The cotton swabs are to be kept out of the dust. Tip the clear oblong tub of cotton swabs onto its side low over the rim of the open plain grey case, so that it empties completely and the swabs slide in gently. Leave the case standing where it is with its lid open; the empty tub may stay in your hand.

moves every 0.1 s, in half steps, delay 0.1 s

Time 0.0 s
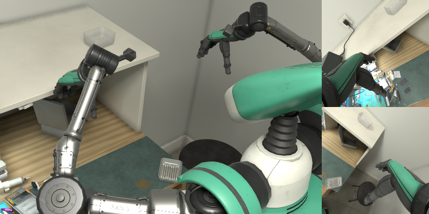C537 R569670537499600500434499575096t515488623i521606624m504606625r487607622l472604602e659664529 L472680481500600500566500425096t515512623i521394624m504394625r487393622l472396602e475675390

hold
L513502499501502498500
L531506498502508496500
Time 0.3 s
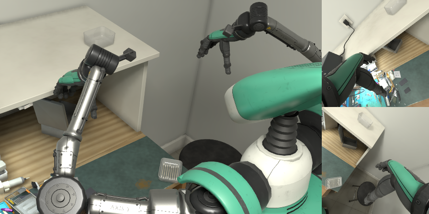C537 R569670537499600500434499575096t515488623i521606624m504606625r487607622l472604602e659664529 L472680481500600500566500425096t515512623i521394624m504394625r487393622l472396602e475675390

L551510502503514493500
L566516508506518490500
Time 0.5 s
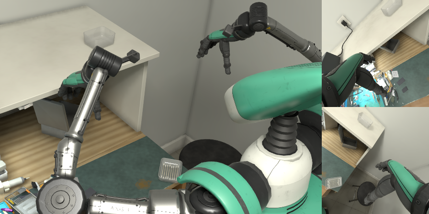C537 R569670537499600500434499575096t515488623i521606624m504606625r487607622l472604602e659664529 L478681481503600501562499422096t515512623i521394624m504394625r487393622l472396602e475676389

L577524517507522488500
L585528525506526485500
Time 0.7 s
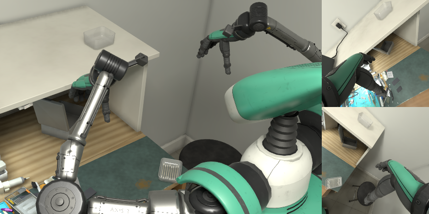C537 R569670537499600500434499575096t515488623i521606624m504606625r487607622l472604602e659664529 L486684483507600504556499417096t515512623i521394624m504394625r487393622l472396602e475678389

L587532530506530485500
L586534534507530483500
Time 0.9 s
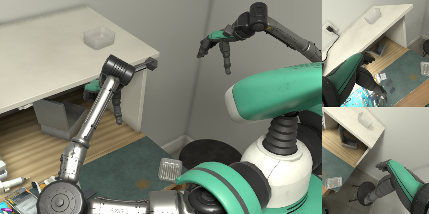C537 R569670537499600500434499575096t515488623i521606624m504606625r487607622l472604602e659664529 L496687486512599505547498412096t515512623i521394624m504394625r487393622l472396602e476680392

L584536538509530484500e503526523
L581538540509528484500e504526526
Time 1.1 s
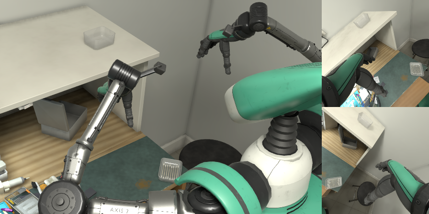C537 R569670537499600500434499575096t515488623i521606624m504606625r487607622l472604602e659665529 L505691490519598506537498407096t515512623i521394624m504394625r487393622l472396602e476683394

L580542542507528483500
L577542543507530483500
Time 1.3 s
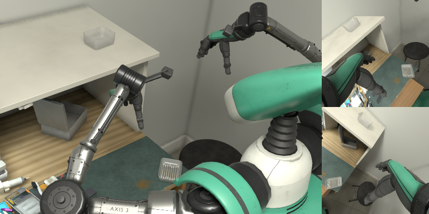C537 R569670537499600500434499575096t515488623i521606624m504606625r487607622l472604602e659665529 L513695495525597506527499404096t515512623i521394624m504394625r488393622l472396602e477686398

L575546544509530484500
L574546546509528484500
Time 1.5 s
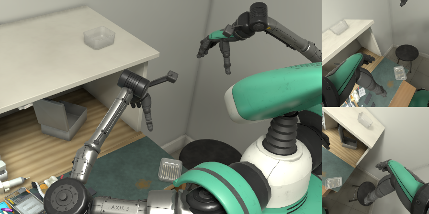C537 R569670537499600500434499575096t515488623i521606624m504606625r487607622l472604602e659665529 L522700500531595505516500401096t515512623i521394624m504394625r488393622l472396602e478690402

L572550545509528484500
L569554547509528484500
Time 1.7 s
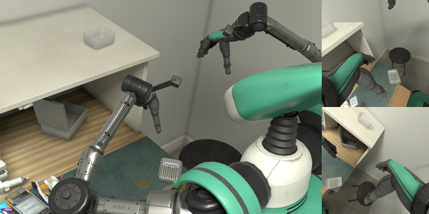C537 R569670537499600500434499575096t515488623i521606624m504606625r487607622l472604602e659665529 L528703503535593505508502400096t515512623i521394624m504394625r487393622l472396602e479693404

L560552543509526484500
L550548536507522488500
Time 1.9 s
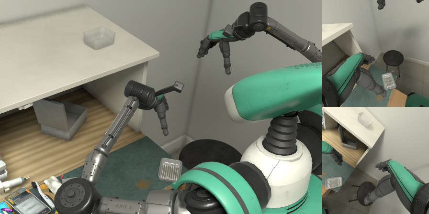C537 R569670537499600500434499575096t515488623i521606624m504606625r487607622l472604602e659665529 L535709508541591503498504400096t515512623i521394624m504394625r488393622l472396602e482697409

L538542529506516490500
L526536522505512493500
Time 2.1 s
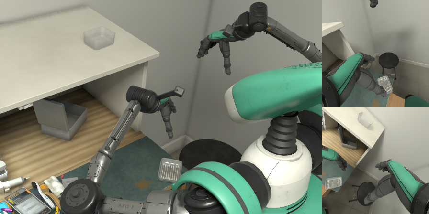C537 R569670537499600500434499575096t515488623i521606624m504606625r487607622l472604602e659665529 L541715512546589502489508401096t515512623i521394624m504394625r487393622l472396602e485703413

L514524513502508496500
L507510505
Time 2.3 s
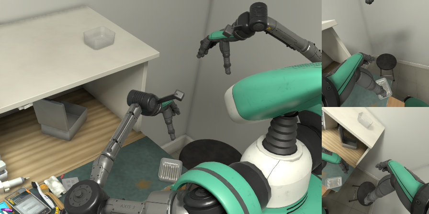C537 R569670537499600500434499575096t515488623i521606624m504606625r487607622l472604602e659665529 L543718514547588501486508401096t515512623i521394624m504394625r487393622l472396602e487705414

L502502501501500498500
hold
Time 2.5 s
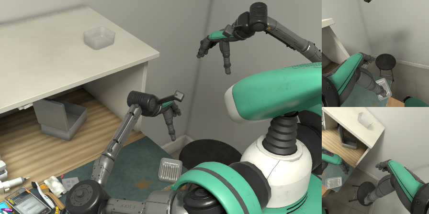C537 R569670537499600500434499575096t515488623i521606624m504606625r487607622l472604602e659665529 L543718514547588501486508401096t515512623i521394624m504394625r487393622l472396602e487705415

hold
Lt500501499i500498499
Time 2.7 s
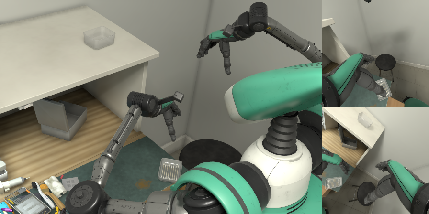C537 R569670537499600500434499575096t515488623i521606624m504606625r487607622l472604602e659665529 L543718514548588501486509401096t515512623i521394624m504394625r487393622l472396602e487705414

Lt500508497i500491496m500495498r500498499l500499500
Lt499515492i500484491m500490494r500492495l499495497
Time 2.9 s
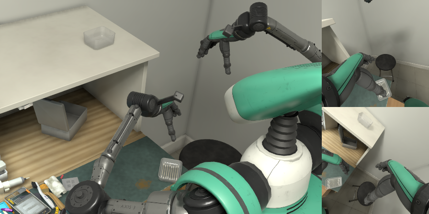C537 R569670537499600500434499575096t515488623i521606624m504606625r487607622l472604602e659665529 L543718514548588501486509401096t515512623i521394624m504394625r487393622l472396602e487705414

Lt501520487i500479485m500481487r500485490l499489492
Lt501517487i500483488m500481486r500483488l498482484
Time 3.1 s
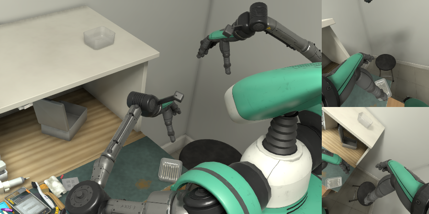C537 R569670537499600500434499575096t515488623i521606624m504606625r487607622l472604602e659665529 L543718514548588501486509401096t515526616i521381618m504383619r487385617l471391599e487705414

Lt499509492i500490490m500487490l499486487
Lt499505495i500495494m500494494r500492494
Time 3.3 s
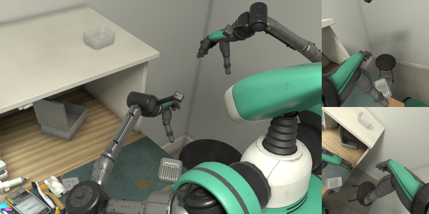C537 R569670537499600500434499575096t515488623i521606624m504606625r487607622l472604602e659665529 L543718514548588501486509401096t516535609i521372610m504372610r487375609l470380590e487705414

Lt500502497r500494495l499496495
Lm500499499l499497496
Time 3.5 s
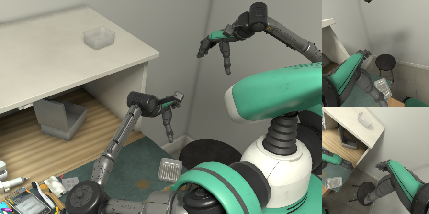C537 R569670537499600500434499575096t515488623i521606624m504606625r487607622l472604602e659665529 L543718514548588501486509401096t515536607i521371607m504370608r487372607l470377586e487705414

R500504500 L500504500t500501499
R500516500e491524507 L500516500e501524503
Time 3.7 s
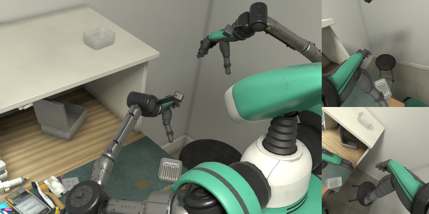C537 R569670537499600500434499575096t515488623i521606624m504606625r487607622l472604602e659665529 L543718514548588501486509401096t515536606i521370607m504370608r487370605l470377586e487705414

R497530501e484548513 L500532500e503550508
R497546503498500499500e480564517 L500546500498500499500e502570510
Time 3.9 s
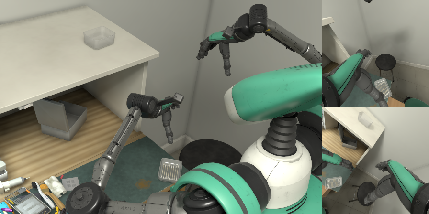C537 R569674537499600500434499575096t515488623i521606624m504606625r487607622l472604602e657670530 L543722514548588501486509401096t515537606i521370607m504370608r487369605l470377586e487710415

R496552505e485566515 L497552503e502574510
R499556502e487566514 L499556502e501572509
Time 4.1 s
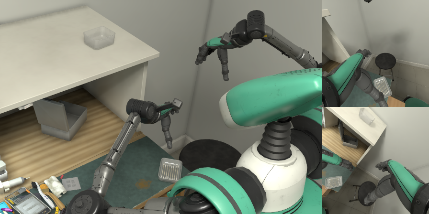C537 R568680538500600500434500575096t515488623i521606624m504606625r487607622l472604602e656677532 L543728514548588501486508401096t515537606i521370607m504370608r487369604l470377586e487718416

R500550500e487562514 L503550499e499568508
R501544498e487556514 L501544498e496564509
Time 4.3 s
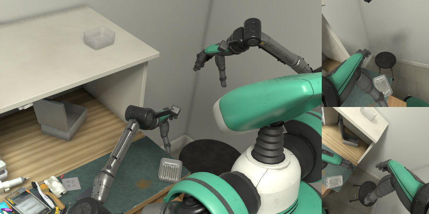C537 R568684538500600500434500575096t515488623i521606624m504606625r487607622l472604602e655680533 L543732515548588501486508401096t515537606i521370607m504370608r487369604l470377585e487722416

R501542498e485556515 L501542498e495562511
R500540500e483556514 L500542500e495560513
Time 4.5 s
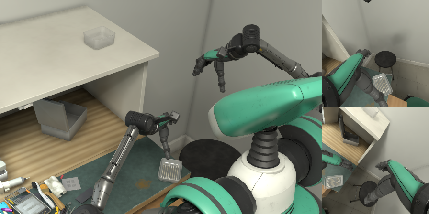C537 R568690538499600500434500575096t515488623i521606624m504606625r487607622l472604602e654689535 L543738514548588501486508401096t515537606i521370607m504370608r487369604l470377585e487732417

R500542500e483556514 L500542500e495560513
R500540500e482554516 L500540500e494560513
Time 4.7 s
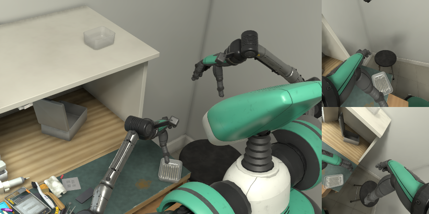C537 R568693538500600500434500575096t515488623i521606624m504606625r487607622l472604602e653693536 L543742514548588501486508401096t515537606i521370607m504370608r487369604l470376585e487736418

R501540498e482554516 L500538500e494560515
R501538498e482554516 L500538500e494562515
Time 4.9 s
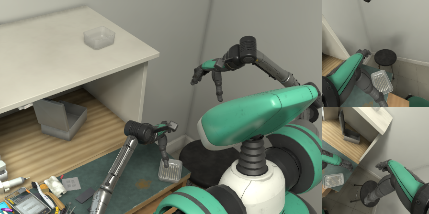C537 R568699538500600500434500575096t515488623i521606624m504606625r487607622l472604602e650701538 L543747514548588501486508401096t515537606i521370607m504370608r487369604l470376585e486745420

R501538498e479556517 L503538499e495564517
R503530497e473554521 L503528499e493560521
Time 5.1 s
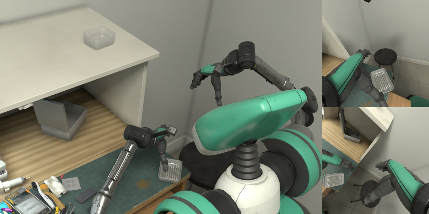C537 R568703538499600500434500575096t515488623i521606624m504606625r487607622l472604602e649707540 L543752514548588501486508401096t515537606i521370607m504370608r487369604l470376585e485752421

R503516497e470542520 L501514498e495548522
R502502496502500501500e480520511 L501502498502500501500e498524514
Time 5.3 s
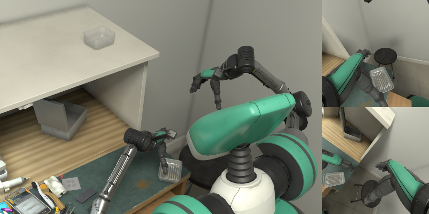C537 R568706537500600500434500575096t515488623i521606624m504606625r487607622l472604602e645713542 L543754514548588501486508401096t515537606i521370607m504370608r487369605l470376585e484758424

R502494496 Le500504504
hold
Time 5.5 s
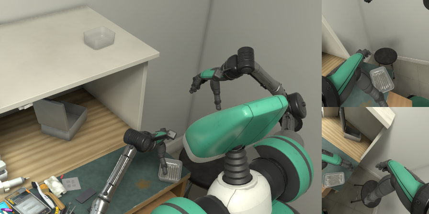C537 R568705537499600500434499575096t515488623i521606624m504606625r487607622l472604602e644713543 L543753514548588502486509401096t515537606i521370607m504370608r487369604l470376585e484759425

hold
hold
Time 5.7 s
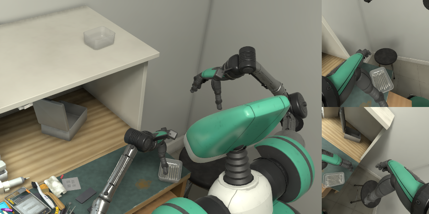C537 R569704537499600501434499575096t515488623i521606624m504606625r487607622l472604602e645713542 L543753514548588502486509401096t515537606i521370607m504370608r487369604l470376585e484758424

L504520502t500497503i500503503m500503503r500503503l501504504
R500502500 L508534501t500491508i500509508m500509508r500509508l502508509
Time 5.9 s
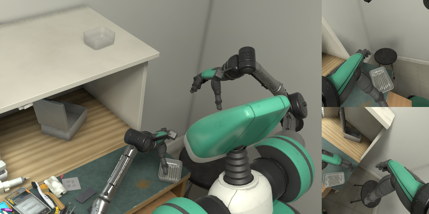C537 R569705537499600500434499575096t515488623i521606624m504606625r487607622l472604602e645713542 L543753514548588502486509401096t515537606i521370607m504370608r487369605l470376585e484758424

L511548500499502502500t500488509i500511510m500512510r500512510l502511511
L511554500t500489507i500512509m500512509r500513509l501505505
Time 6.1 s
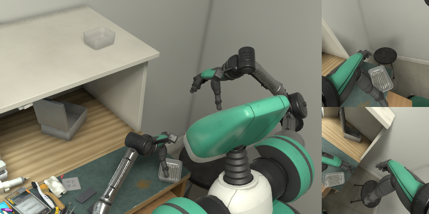C537 R569705537499600500434499575096t515488623i521606624m504606625r487607622l472604602e645713542 L544757514548588501486509401096t515531612i521376612m504375613r487375610l471383592e485760423

L512552499t500492505i500507505m500506504r500506504l500505504
L509542500i500507505m500506504r500506504l500505504
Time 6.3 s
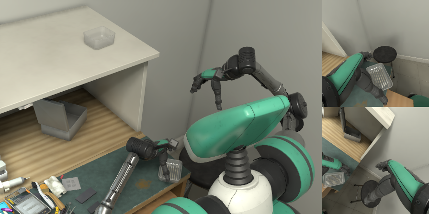C537 R569705537499600500434499575096t515488623i521606624m504606625r487607622l472604602e645713542 L546765514547588501485509401096t515523617i521384618m504384620r487384616l472387596e486763421

L507532499t500497502i500506503m500505503r500505503
L504524500t500497502m500505503r500505503
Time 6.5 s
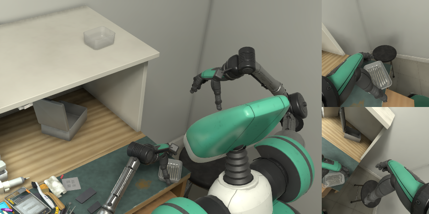C537 R569705537499600500434499575096t515488623i521606624m504606625r487607622l472604602e645713542 L546768514547588501485509401096t515521619i521387621m504386622r487386618l472391599e487764420

L503512499t500498501i500504501m500502500
Lt500500499i500503502m500502501
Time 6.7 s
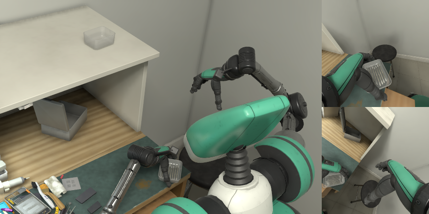C537 R569705537499600500434499575096t515488623i521606624m504606625r487607622l472604602e645713542 L547770514547588501485509401096t515519619i521390621m504389623r487388619l472391599e487765419

Lt500502499i500499500m500501500
Lt500497501m500499500r500503502l500503502
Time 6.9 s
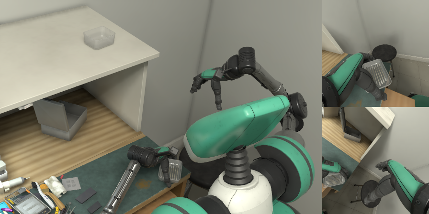C537 R569705537499600500434499575096t515488623i521606624m504606625r487607622l472604602e645713542 L547770514547588501485509401096t515519619i521391623m504389623r488389619l472391599e488765419

L500500500t500492503i500501500m500501500r500504502l500504503
Lt500496503i500506503m500504503r500504502l500506504
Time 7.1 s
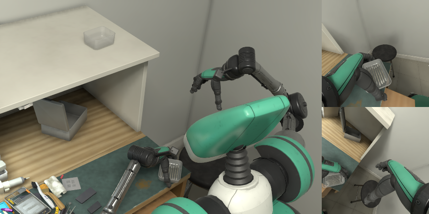C537 R569705537499600500434499575096t515488623i521606624m504606625r487607622l472604602e645713542 L547770514547588501485509401096t515518620i521390622m504389622r488390620l472393601e488765419

Lt500494504i500511504m500510503r500508501l500509505
Lt500491503i500511503m500511502r500512501l500508504
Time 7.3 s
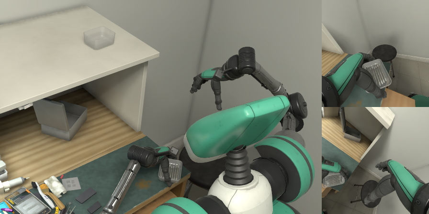C537 R569705537499600500434499575096t515488623i521606624m504606625r487607622l472604602e645713542 L547770514547588501485509401096t515514622i521393624m504392624r488392621l472397603e488765419

L501500498498500499500i500507501m500511500r500507501l500503502
L501502498t500494502i500499500m500498500r499503500l500498499
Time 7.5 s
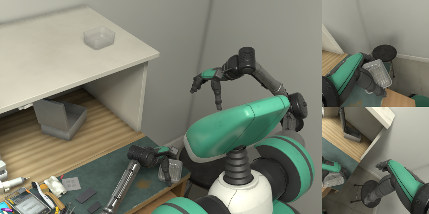C537 R569705537499600500434499575096t515488623i521606624m504606625r487607622l472604602e645713542 L547769515547588501485509401096t515512623i521398625m504399625r488398621l472402606e488765419

Lt500490503i500502501m500497501r499501500l501498499
Lt500487503i500505502m500499501l501499500
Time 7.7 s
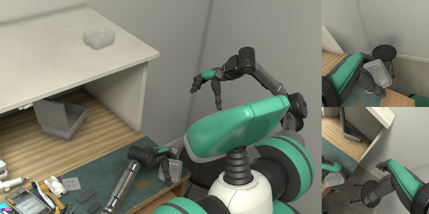C537 R569705537499600500434499575096t515488623i521606624m504606625r487607622l472604602e645713542 L547769514547588501485509401096t515511623i521395624m504397625r488397621l472400605e488765419

L500502500t499489503i500508503m500503501l501501501
Li499509503m500502500r499503501
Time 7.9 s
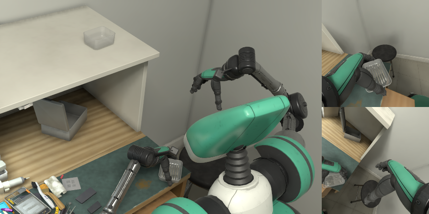C537 R569705537499600500434499575096t515488623i521606624m504606625r487607622l472604602e645713542 L547769514547588501485509401096t516509624i521394624m504397626r488397621l472399604e488765419

Li499510503l501501500
hold
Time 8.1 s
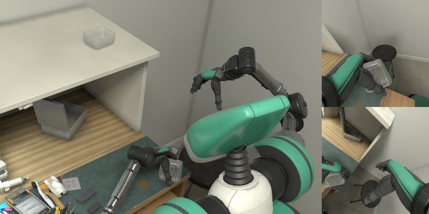C537 R569705537499600500434499575096t515488623i521606624m504606625r487607622l472604602e645713542 L547769514547588501485509401096t515511623i521396625m504397626r488398621l472402605e488765419

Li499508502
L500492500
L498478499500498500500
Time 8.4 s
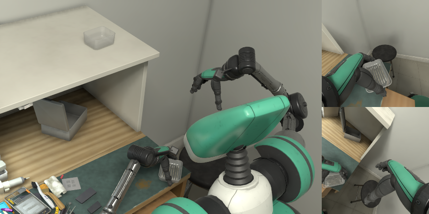C537 R569705537499600500434499575096t515488623i521606624m504606625r487607622l472604602e645713542 L547769515547588501485509401096t515511623i521396625m504397626r488398621l472402606e488765419

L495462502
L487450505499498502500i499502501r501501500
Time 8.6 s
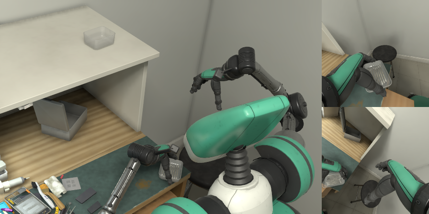C537 R569705537499600500434499575096t515488623i521606624m504606625r487607622l472604602e645713542 L546767514547588501486509401096t515511623i521401626m504397626r487398621l473403606e487764420

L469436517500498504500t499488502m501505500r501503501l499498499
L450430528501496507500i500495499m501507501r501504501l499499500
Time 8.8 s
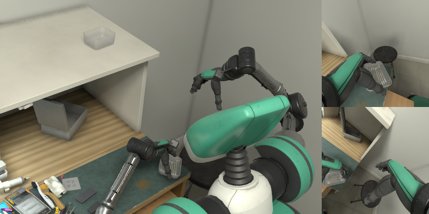C537 R569705537499600500434499575096t515488623i521606624m504606625r487607622l472604602e645713542 L544761515547588501487508401094t515509624i521404627m504395625r487397621l473403606e486762422

L430442539501496507500t498491502i500498499r501505501
L418462547501494507500i500499500
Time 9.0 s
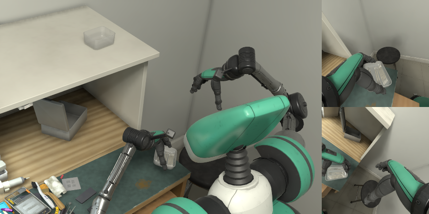C537 R569705537499600500434499575096t515488623i521606624m504606625r487607622l472604602e645713542 L539754519544590503488509401093t516507624i521402627m504396625r487397621l472403606e485758426

L410484555500492504500i500501500
L411498559501492503500m500506500r501504501
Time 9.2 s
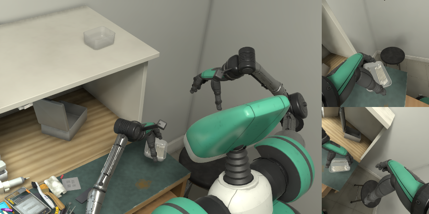C537 R569705537499600500434499575096t515488623i521606624m504606625r487607622l472604602e645713542 L529751524542591504490509401095t515509624i521402626m504396626r487397621l472402606e483754429

L414512562501492498500
L415518563502490496500
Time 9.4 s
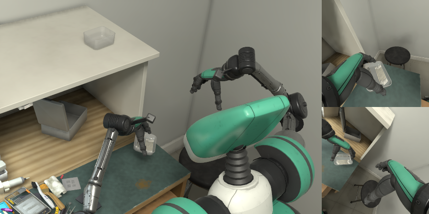C537 R569705537499600500434499575096t515488623i521606624m504606625r487607622l472604602e645713542 L520751531542591504492508401095t515509624i521402626m504396626r487397621l472402606e483751431

L415520563500492500500
L412518562501492507500
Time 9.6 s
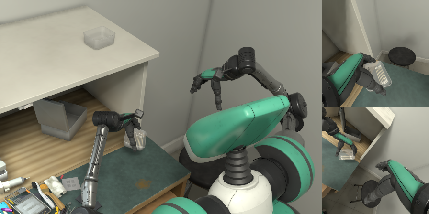C537 R569705537499600500434499575096t515488623i521606624m504606625r487607622l472604602e645713542 L509754539543590506496508400095t515509624i521402626m504396625r487397621l472402606e484749436

L411510557502494516500
L409502552502494525500
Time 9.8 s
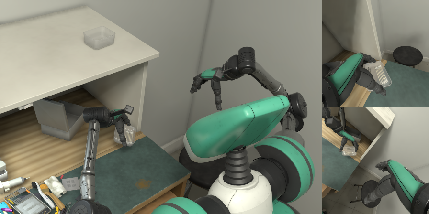C537 R569705537499600500434499575096t515488623i521606624m504606625r487607622l472604602e645713542 L499755545539592507498508400095t515509624i521402626m504396625r487397621l472402606e485745440

L410492546501496533500
L411486539501496538500
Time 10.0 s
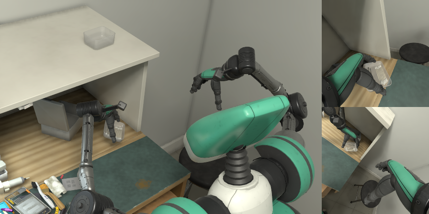C537 R569705537499600500434499575096t515488623i521606624m504606625r487607622l472604602e645713542 L490755550529595507498508400095t515509624i521402626m504396625r487397621l472402606e486739444

L417482535502498540500t498491502i500502501
L422480533501500542500
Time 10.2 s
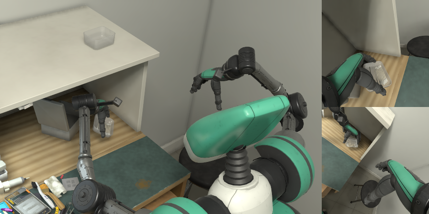C537 R569705537499600500434499575096t515488623i521606624m504606625r487607622l472604602e645713542 L480753554516598507498508400095t515509624i521402627m504396625r487397621l472402606e487733448

L426480529501500542500
L431480527501500542500
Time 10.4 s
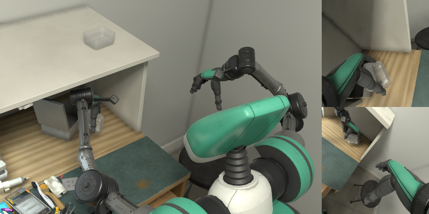C537 R569705537499600500434499575096t515488623i521606624m504606625r487607622l472604602e645713542 L472751557502600507496507400094t515509624i521403627m504396625r488397621l472402606e488727451

L435482524501502542500
L440484522501502542500
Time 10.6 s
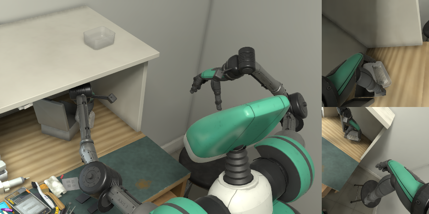C537 R569705537499600500434499575096t515488623i521606624m504606625r487607622l472604602e645713542 L465749559487599507495507400094t515509624i521403627m504396625r488397621l472402606e491723454

L447486521500504539500
L455490517500504535500
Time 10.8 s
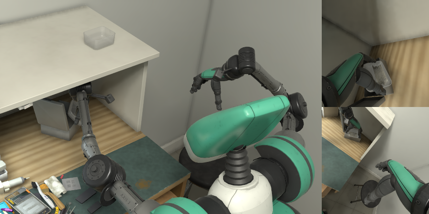C537 R569705537499600500434499575096t515488623i521606624m504606625r487607622l472604602e645713542 L458748562474596508492506400094t515509624i521403627m504396625r488397621l472402606e493719456

L464492513502504529500
L472496509501504522500
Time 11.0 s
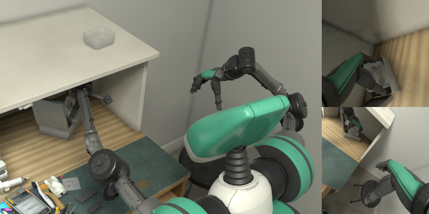C537 R569705537499600500434499575096t515488623i521606624m504606625r487607622l472604602e645713542 L455747563466594508491505401094t515509624i521403627m504396625r488397621l472402606e494718457

L484496506501502513500
hold
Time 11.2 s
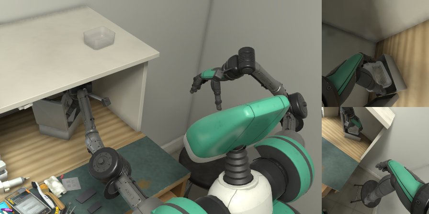C537 R569705537499600500434499575096t515488623i521606624m504606625r487607622l472604602e645713542 L452747564459591509489505401094t515509624i521403627m504396625r488397621l472402606e496716459

hold
hold
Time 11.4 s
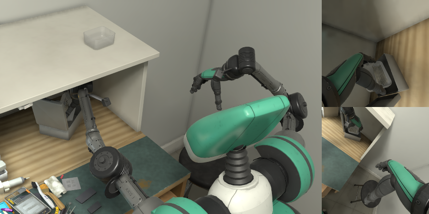C537 R569705537499600500434499575096t515488623i521606624m504606625r487607622l472604602e645713542 L452747564459591509489505401094t515509624i521403627m504396625r488397621l472402606e496717459

L486500502501502507500
L473502508502504514500
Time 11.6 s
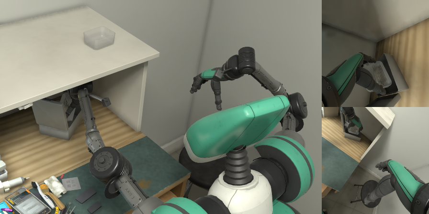C537 R569705537499600500434499575096t515488623i521606624m504606625r487607622l472604602e645713542 L451747564458590509489505401094t515509624i521403627m504396625r488397621l472402606e496717459

L468502512503506523500
L474504515503508528500e512490507
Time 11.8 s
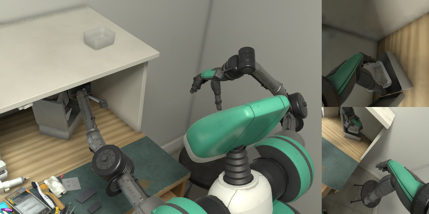C537 R569705537499600500434499575096t515488623i521606624m504606625r487607622l472604602e645713542 L448747565453588511487505401094t515509624i521403627m504396625r488397621l472402606e497716460

L482506512502512529500e485510489
L490508507504512530500e463528475
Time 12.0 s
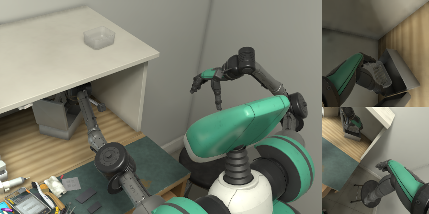C537 R569705537499600500434499575096t515488623i521606624m504606625r487607622l472604602e645713542 L444747567442580514482504402094t515509624i521403627m504396625r488397621l472402606e498715460

L499514506504512526500e464536469
L502506505504510526500t499491502i499500500m501507501e471524476
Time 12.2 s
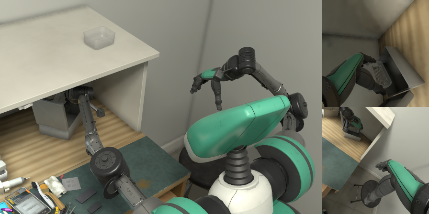C537 R569705537499600500434499575096t515488623i521606624m504606625r487607622l472604602e645713542 L444748568435574518477504403094t515509624i521403627m504396625r488397621l472402606e493719457

L502508505505508524500
L499504506505506524500
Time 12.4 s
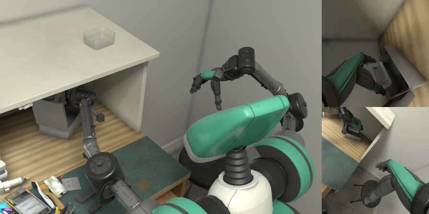C537 R569705537499600500434499575096t515488623i521606624m504606625r487607622l472604602e645713542 L444749569429567521474503403094t515509624i521403627m504396625r488397621l472402606e491721455

L494506508505504524500
L492504509505504524500
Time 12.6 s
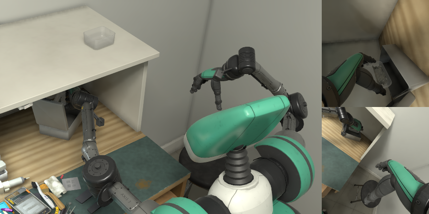C537 R569705537499600500434499575096t515488623i521606624m504606625r487607622l472604602e645713542 L443749570424561523473502404094t515509624i520403627m504396626r488397621l472402606e490723454

L490504509505502524500
L489502506505500524500
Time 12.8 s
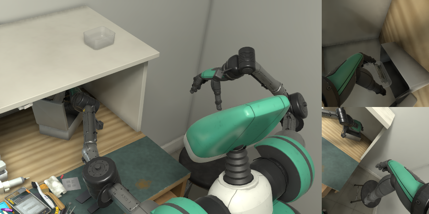C537 R569705537499600500434499575096t515488623i521606624m504606625r487607622l472604602e645713542 L441749571419553525472501404094t515509624i520403627m504396626r488397621l472402606e490724454

L490502507505500524500
L493502506505500524500
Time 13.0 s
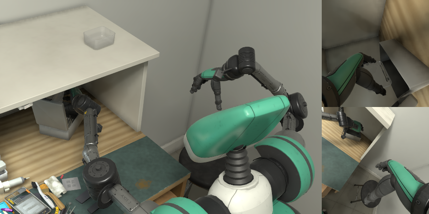C537 R569705537499600500434499575096t515488623i521606624m504606625r487607622l472604602e645713542 L440749571416548525472500404094t515509624i520403627m504396626r488397621l472402606e491724454

L498504504504500521500
L502504501504500517500
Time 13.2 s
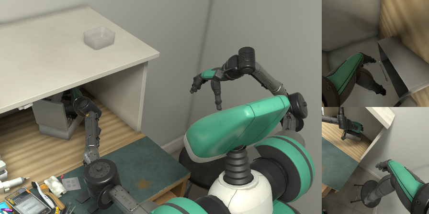C537 R569705537499600500434499575096t515488623i521606624m504606625r487607622l472604602e645713542 L440749572411538526472500404094t515509624i520403627m504396626r488397621l472402606e491726454

L501502498502500510500
hold
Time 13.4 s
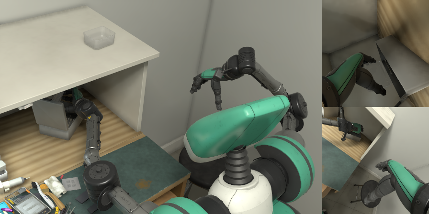C537 R569705537499600500434499575096t515488623i521606624m504606625r487607622l472604602e645713542 L440750572410534526472499404094t515509624i520403627m504396626r488397621l472402606e491727453

hold
L500498500
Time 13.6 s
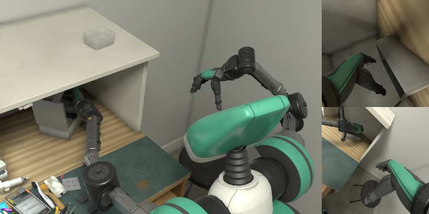C537 R569705537499600500434499575096t515488623i521606624m504606625r487607622l472604602e645713542 L440750572410534526472499404094t515509624i520403627m504396626r488397621l472402606e491727453

hold
L503496499
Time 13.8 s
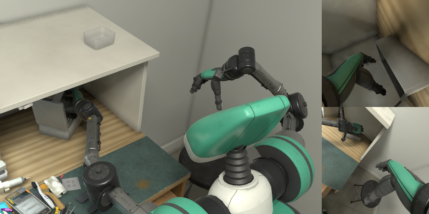C537 R569705537499600500434499575096t515488623i521606624m504606625r487607622l472604602e645713542 L440750572410534526472499404094t515509624i520403627m504396626r488397621l472402606e491727453

L511488494498500495500
L523478486497500488500
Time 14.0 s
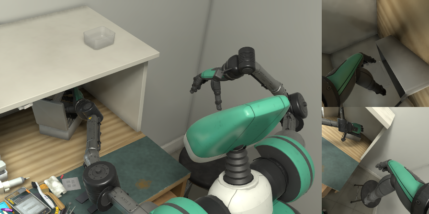C537 R569705537499600500434499575096t515488623i521606624m504606625r487607622l472604602e645713542 L441749571410536526472499404094t515509624i520403627m504396626r488397621l472402606e490727453

L543474477495500481500
L560476467496500479500
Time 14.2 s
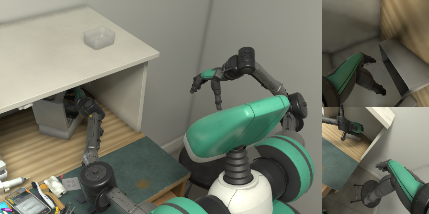C537 R569705537499600500434499575096t515488623i521606624m504606625r487607622l472604602e645713542 L445746569413542526472500404094t515509624i520403627m504396626r488397621l472402606e487726450

L574478461496500479500e466490463
L583482456495500481500
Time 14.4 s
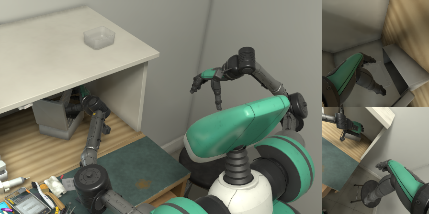C537 R569705537499600500434499575096t515488623i521606624m504606625r487607622l472604602e645713542 L450745566415547526471500404094t515509624i520403627m504396626r488397621l472402606e485726448

L588484454495498482500
L591490453496498483500
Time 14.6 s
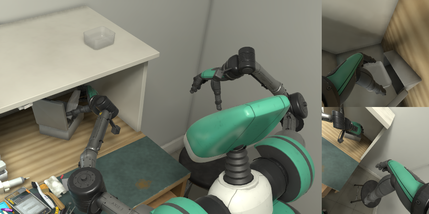C537 R569705537499600500434499575096t515488623i521606624m504606625r487607622l472604602e645713542 L462743560419554525471501404094t515509624i520403627m504396626r488397621l472402606e481725443

L592492455496500483500
L590494454496500485500
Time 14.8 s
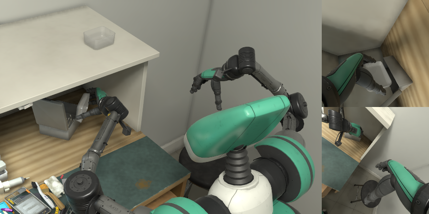C537 R569705537499600500434499575096t515488623i521606624m504606625r487607622l472604602e645713542 L471742556422558524471502404094t515509624i520403627m504396626r488397621l472402606e479726440

L590494454497498488500e493498490
L592494455497498488500
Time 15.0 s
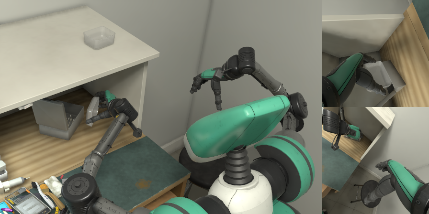C537 R569705537499600500434499575096t515488623i521606624m504606625r487607622l472604602e645713542 L481742551425562524472502404094t515509624i520403627m504396626r488397621l472402606e478726439

L592496455497500488500
L590496454497500488500
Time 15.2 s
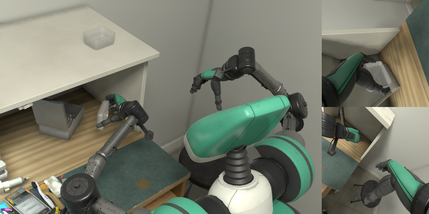C537 R569705537499600500434499575096t515488623i521606624m504606625r487607622l472604602e645713542 L488741547427564523472502404094t515509624i520403627m504396626r488397621l472402606e478726439

L579498458498498490500
L567498466499498493500
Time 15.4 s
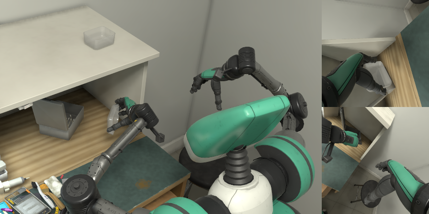C537 R569705537499600500434499575096t515488623i521606624m504606625r487607622l472604602e645713542 L497741543430567523472503404094t515509624i520403627m504396626r488397621l472402606e478727439

L553500473498500495500
L541500481498500495500e505496509
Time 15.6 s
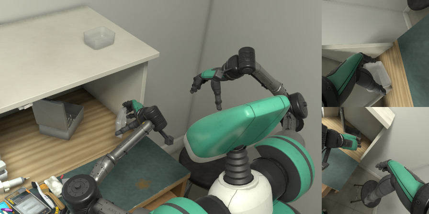C537 R569705537499600500434499575096t515488623i521606624m504606625r487607622l472604602e645713542 L505741539431569522472503404094t515509624i520403627m504396626r488397621l472402606e479728440

L522500490
L508498497
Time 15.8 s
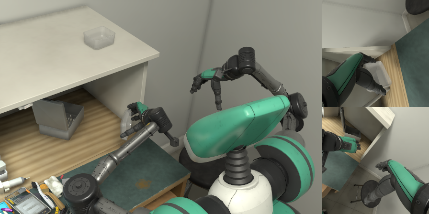C537 R569705537499600500434499575096t515488623i521606624m504606625r487607622l472604602e645713542 L507741537432570522472503404094t515509624i520403627m504396626r488397621l472402606e479727441

hold
hold
hold
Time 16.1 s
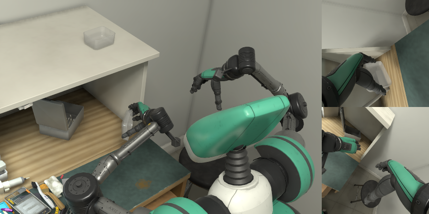C537 R569705537499600500434499575096t515488623i521606624m504606625r487607622l472604602e645713542 L508741537432570522472503404094t515509624i520403627m504396626r488397621l472402606e480727441

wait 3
Lm499506501
hold
hold
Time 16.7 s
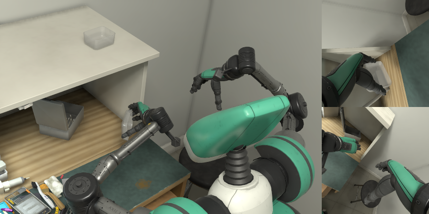C537 R569705537499600500434499575096t515488623i521606624m504606625r487607622l472604602e645713542 L508741537432570522472503404094t515509624i520403627m504396626r488397621l472402606e480727441

hold
hold
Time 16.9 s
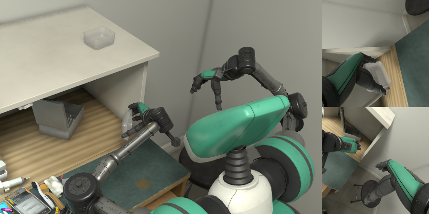C537 R569705537499600500434499575096t515488623i521606624m504606625r487607622l472604602e645713542 L508741537432570522472503404094t515508624i520403627m503396626r488397621l472402606e480727441

hold
hold
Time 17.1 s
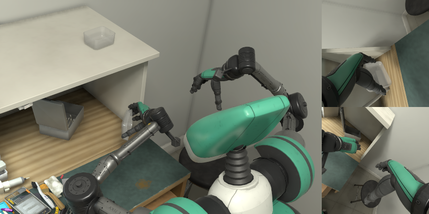C537 R569705537499600500434499575096t515488623i521606624m504606625r487607622l472604602e645713542 L508741537432570522472503404094t515508624i520403627m503396626r488397621l472402606e480727441

hold
hold
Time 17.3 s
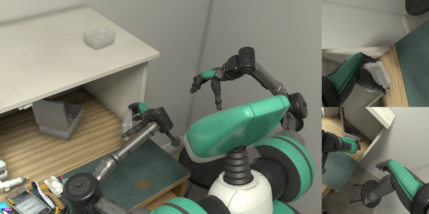C537 R569705537499600500434499575096t515488623i521606624m504606625r487607622l472604602e645713542 L508741537432570522472503404094t515508624i520403627m503396626r488397621l472402606e480727441

hold
hold
hold
hold
hold
hold
hold
hold
hold
hold
Li501501500m501506500
hold
hold
hold
hold
hold
hold
hold
hold
hold
hold
hold
hold
hold
hold
hold
hold
hold
hold
hold
hold
hold
Li499500500
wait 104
done
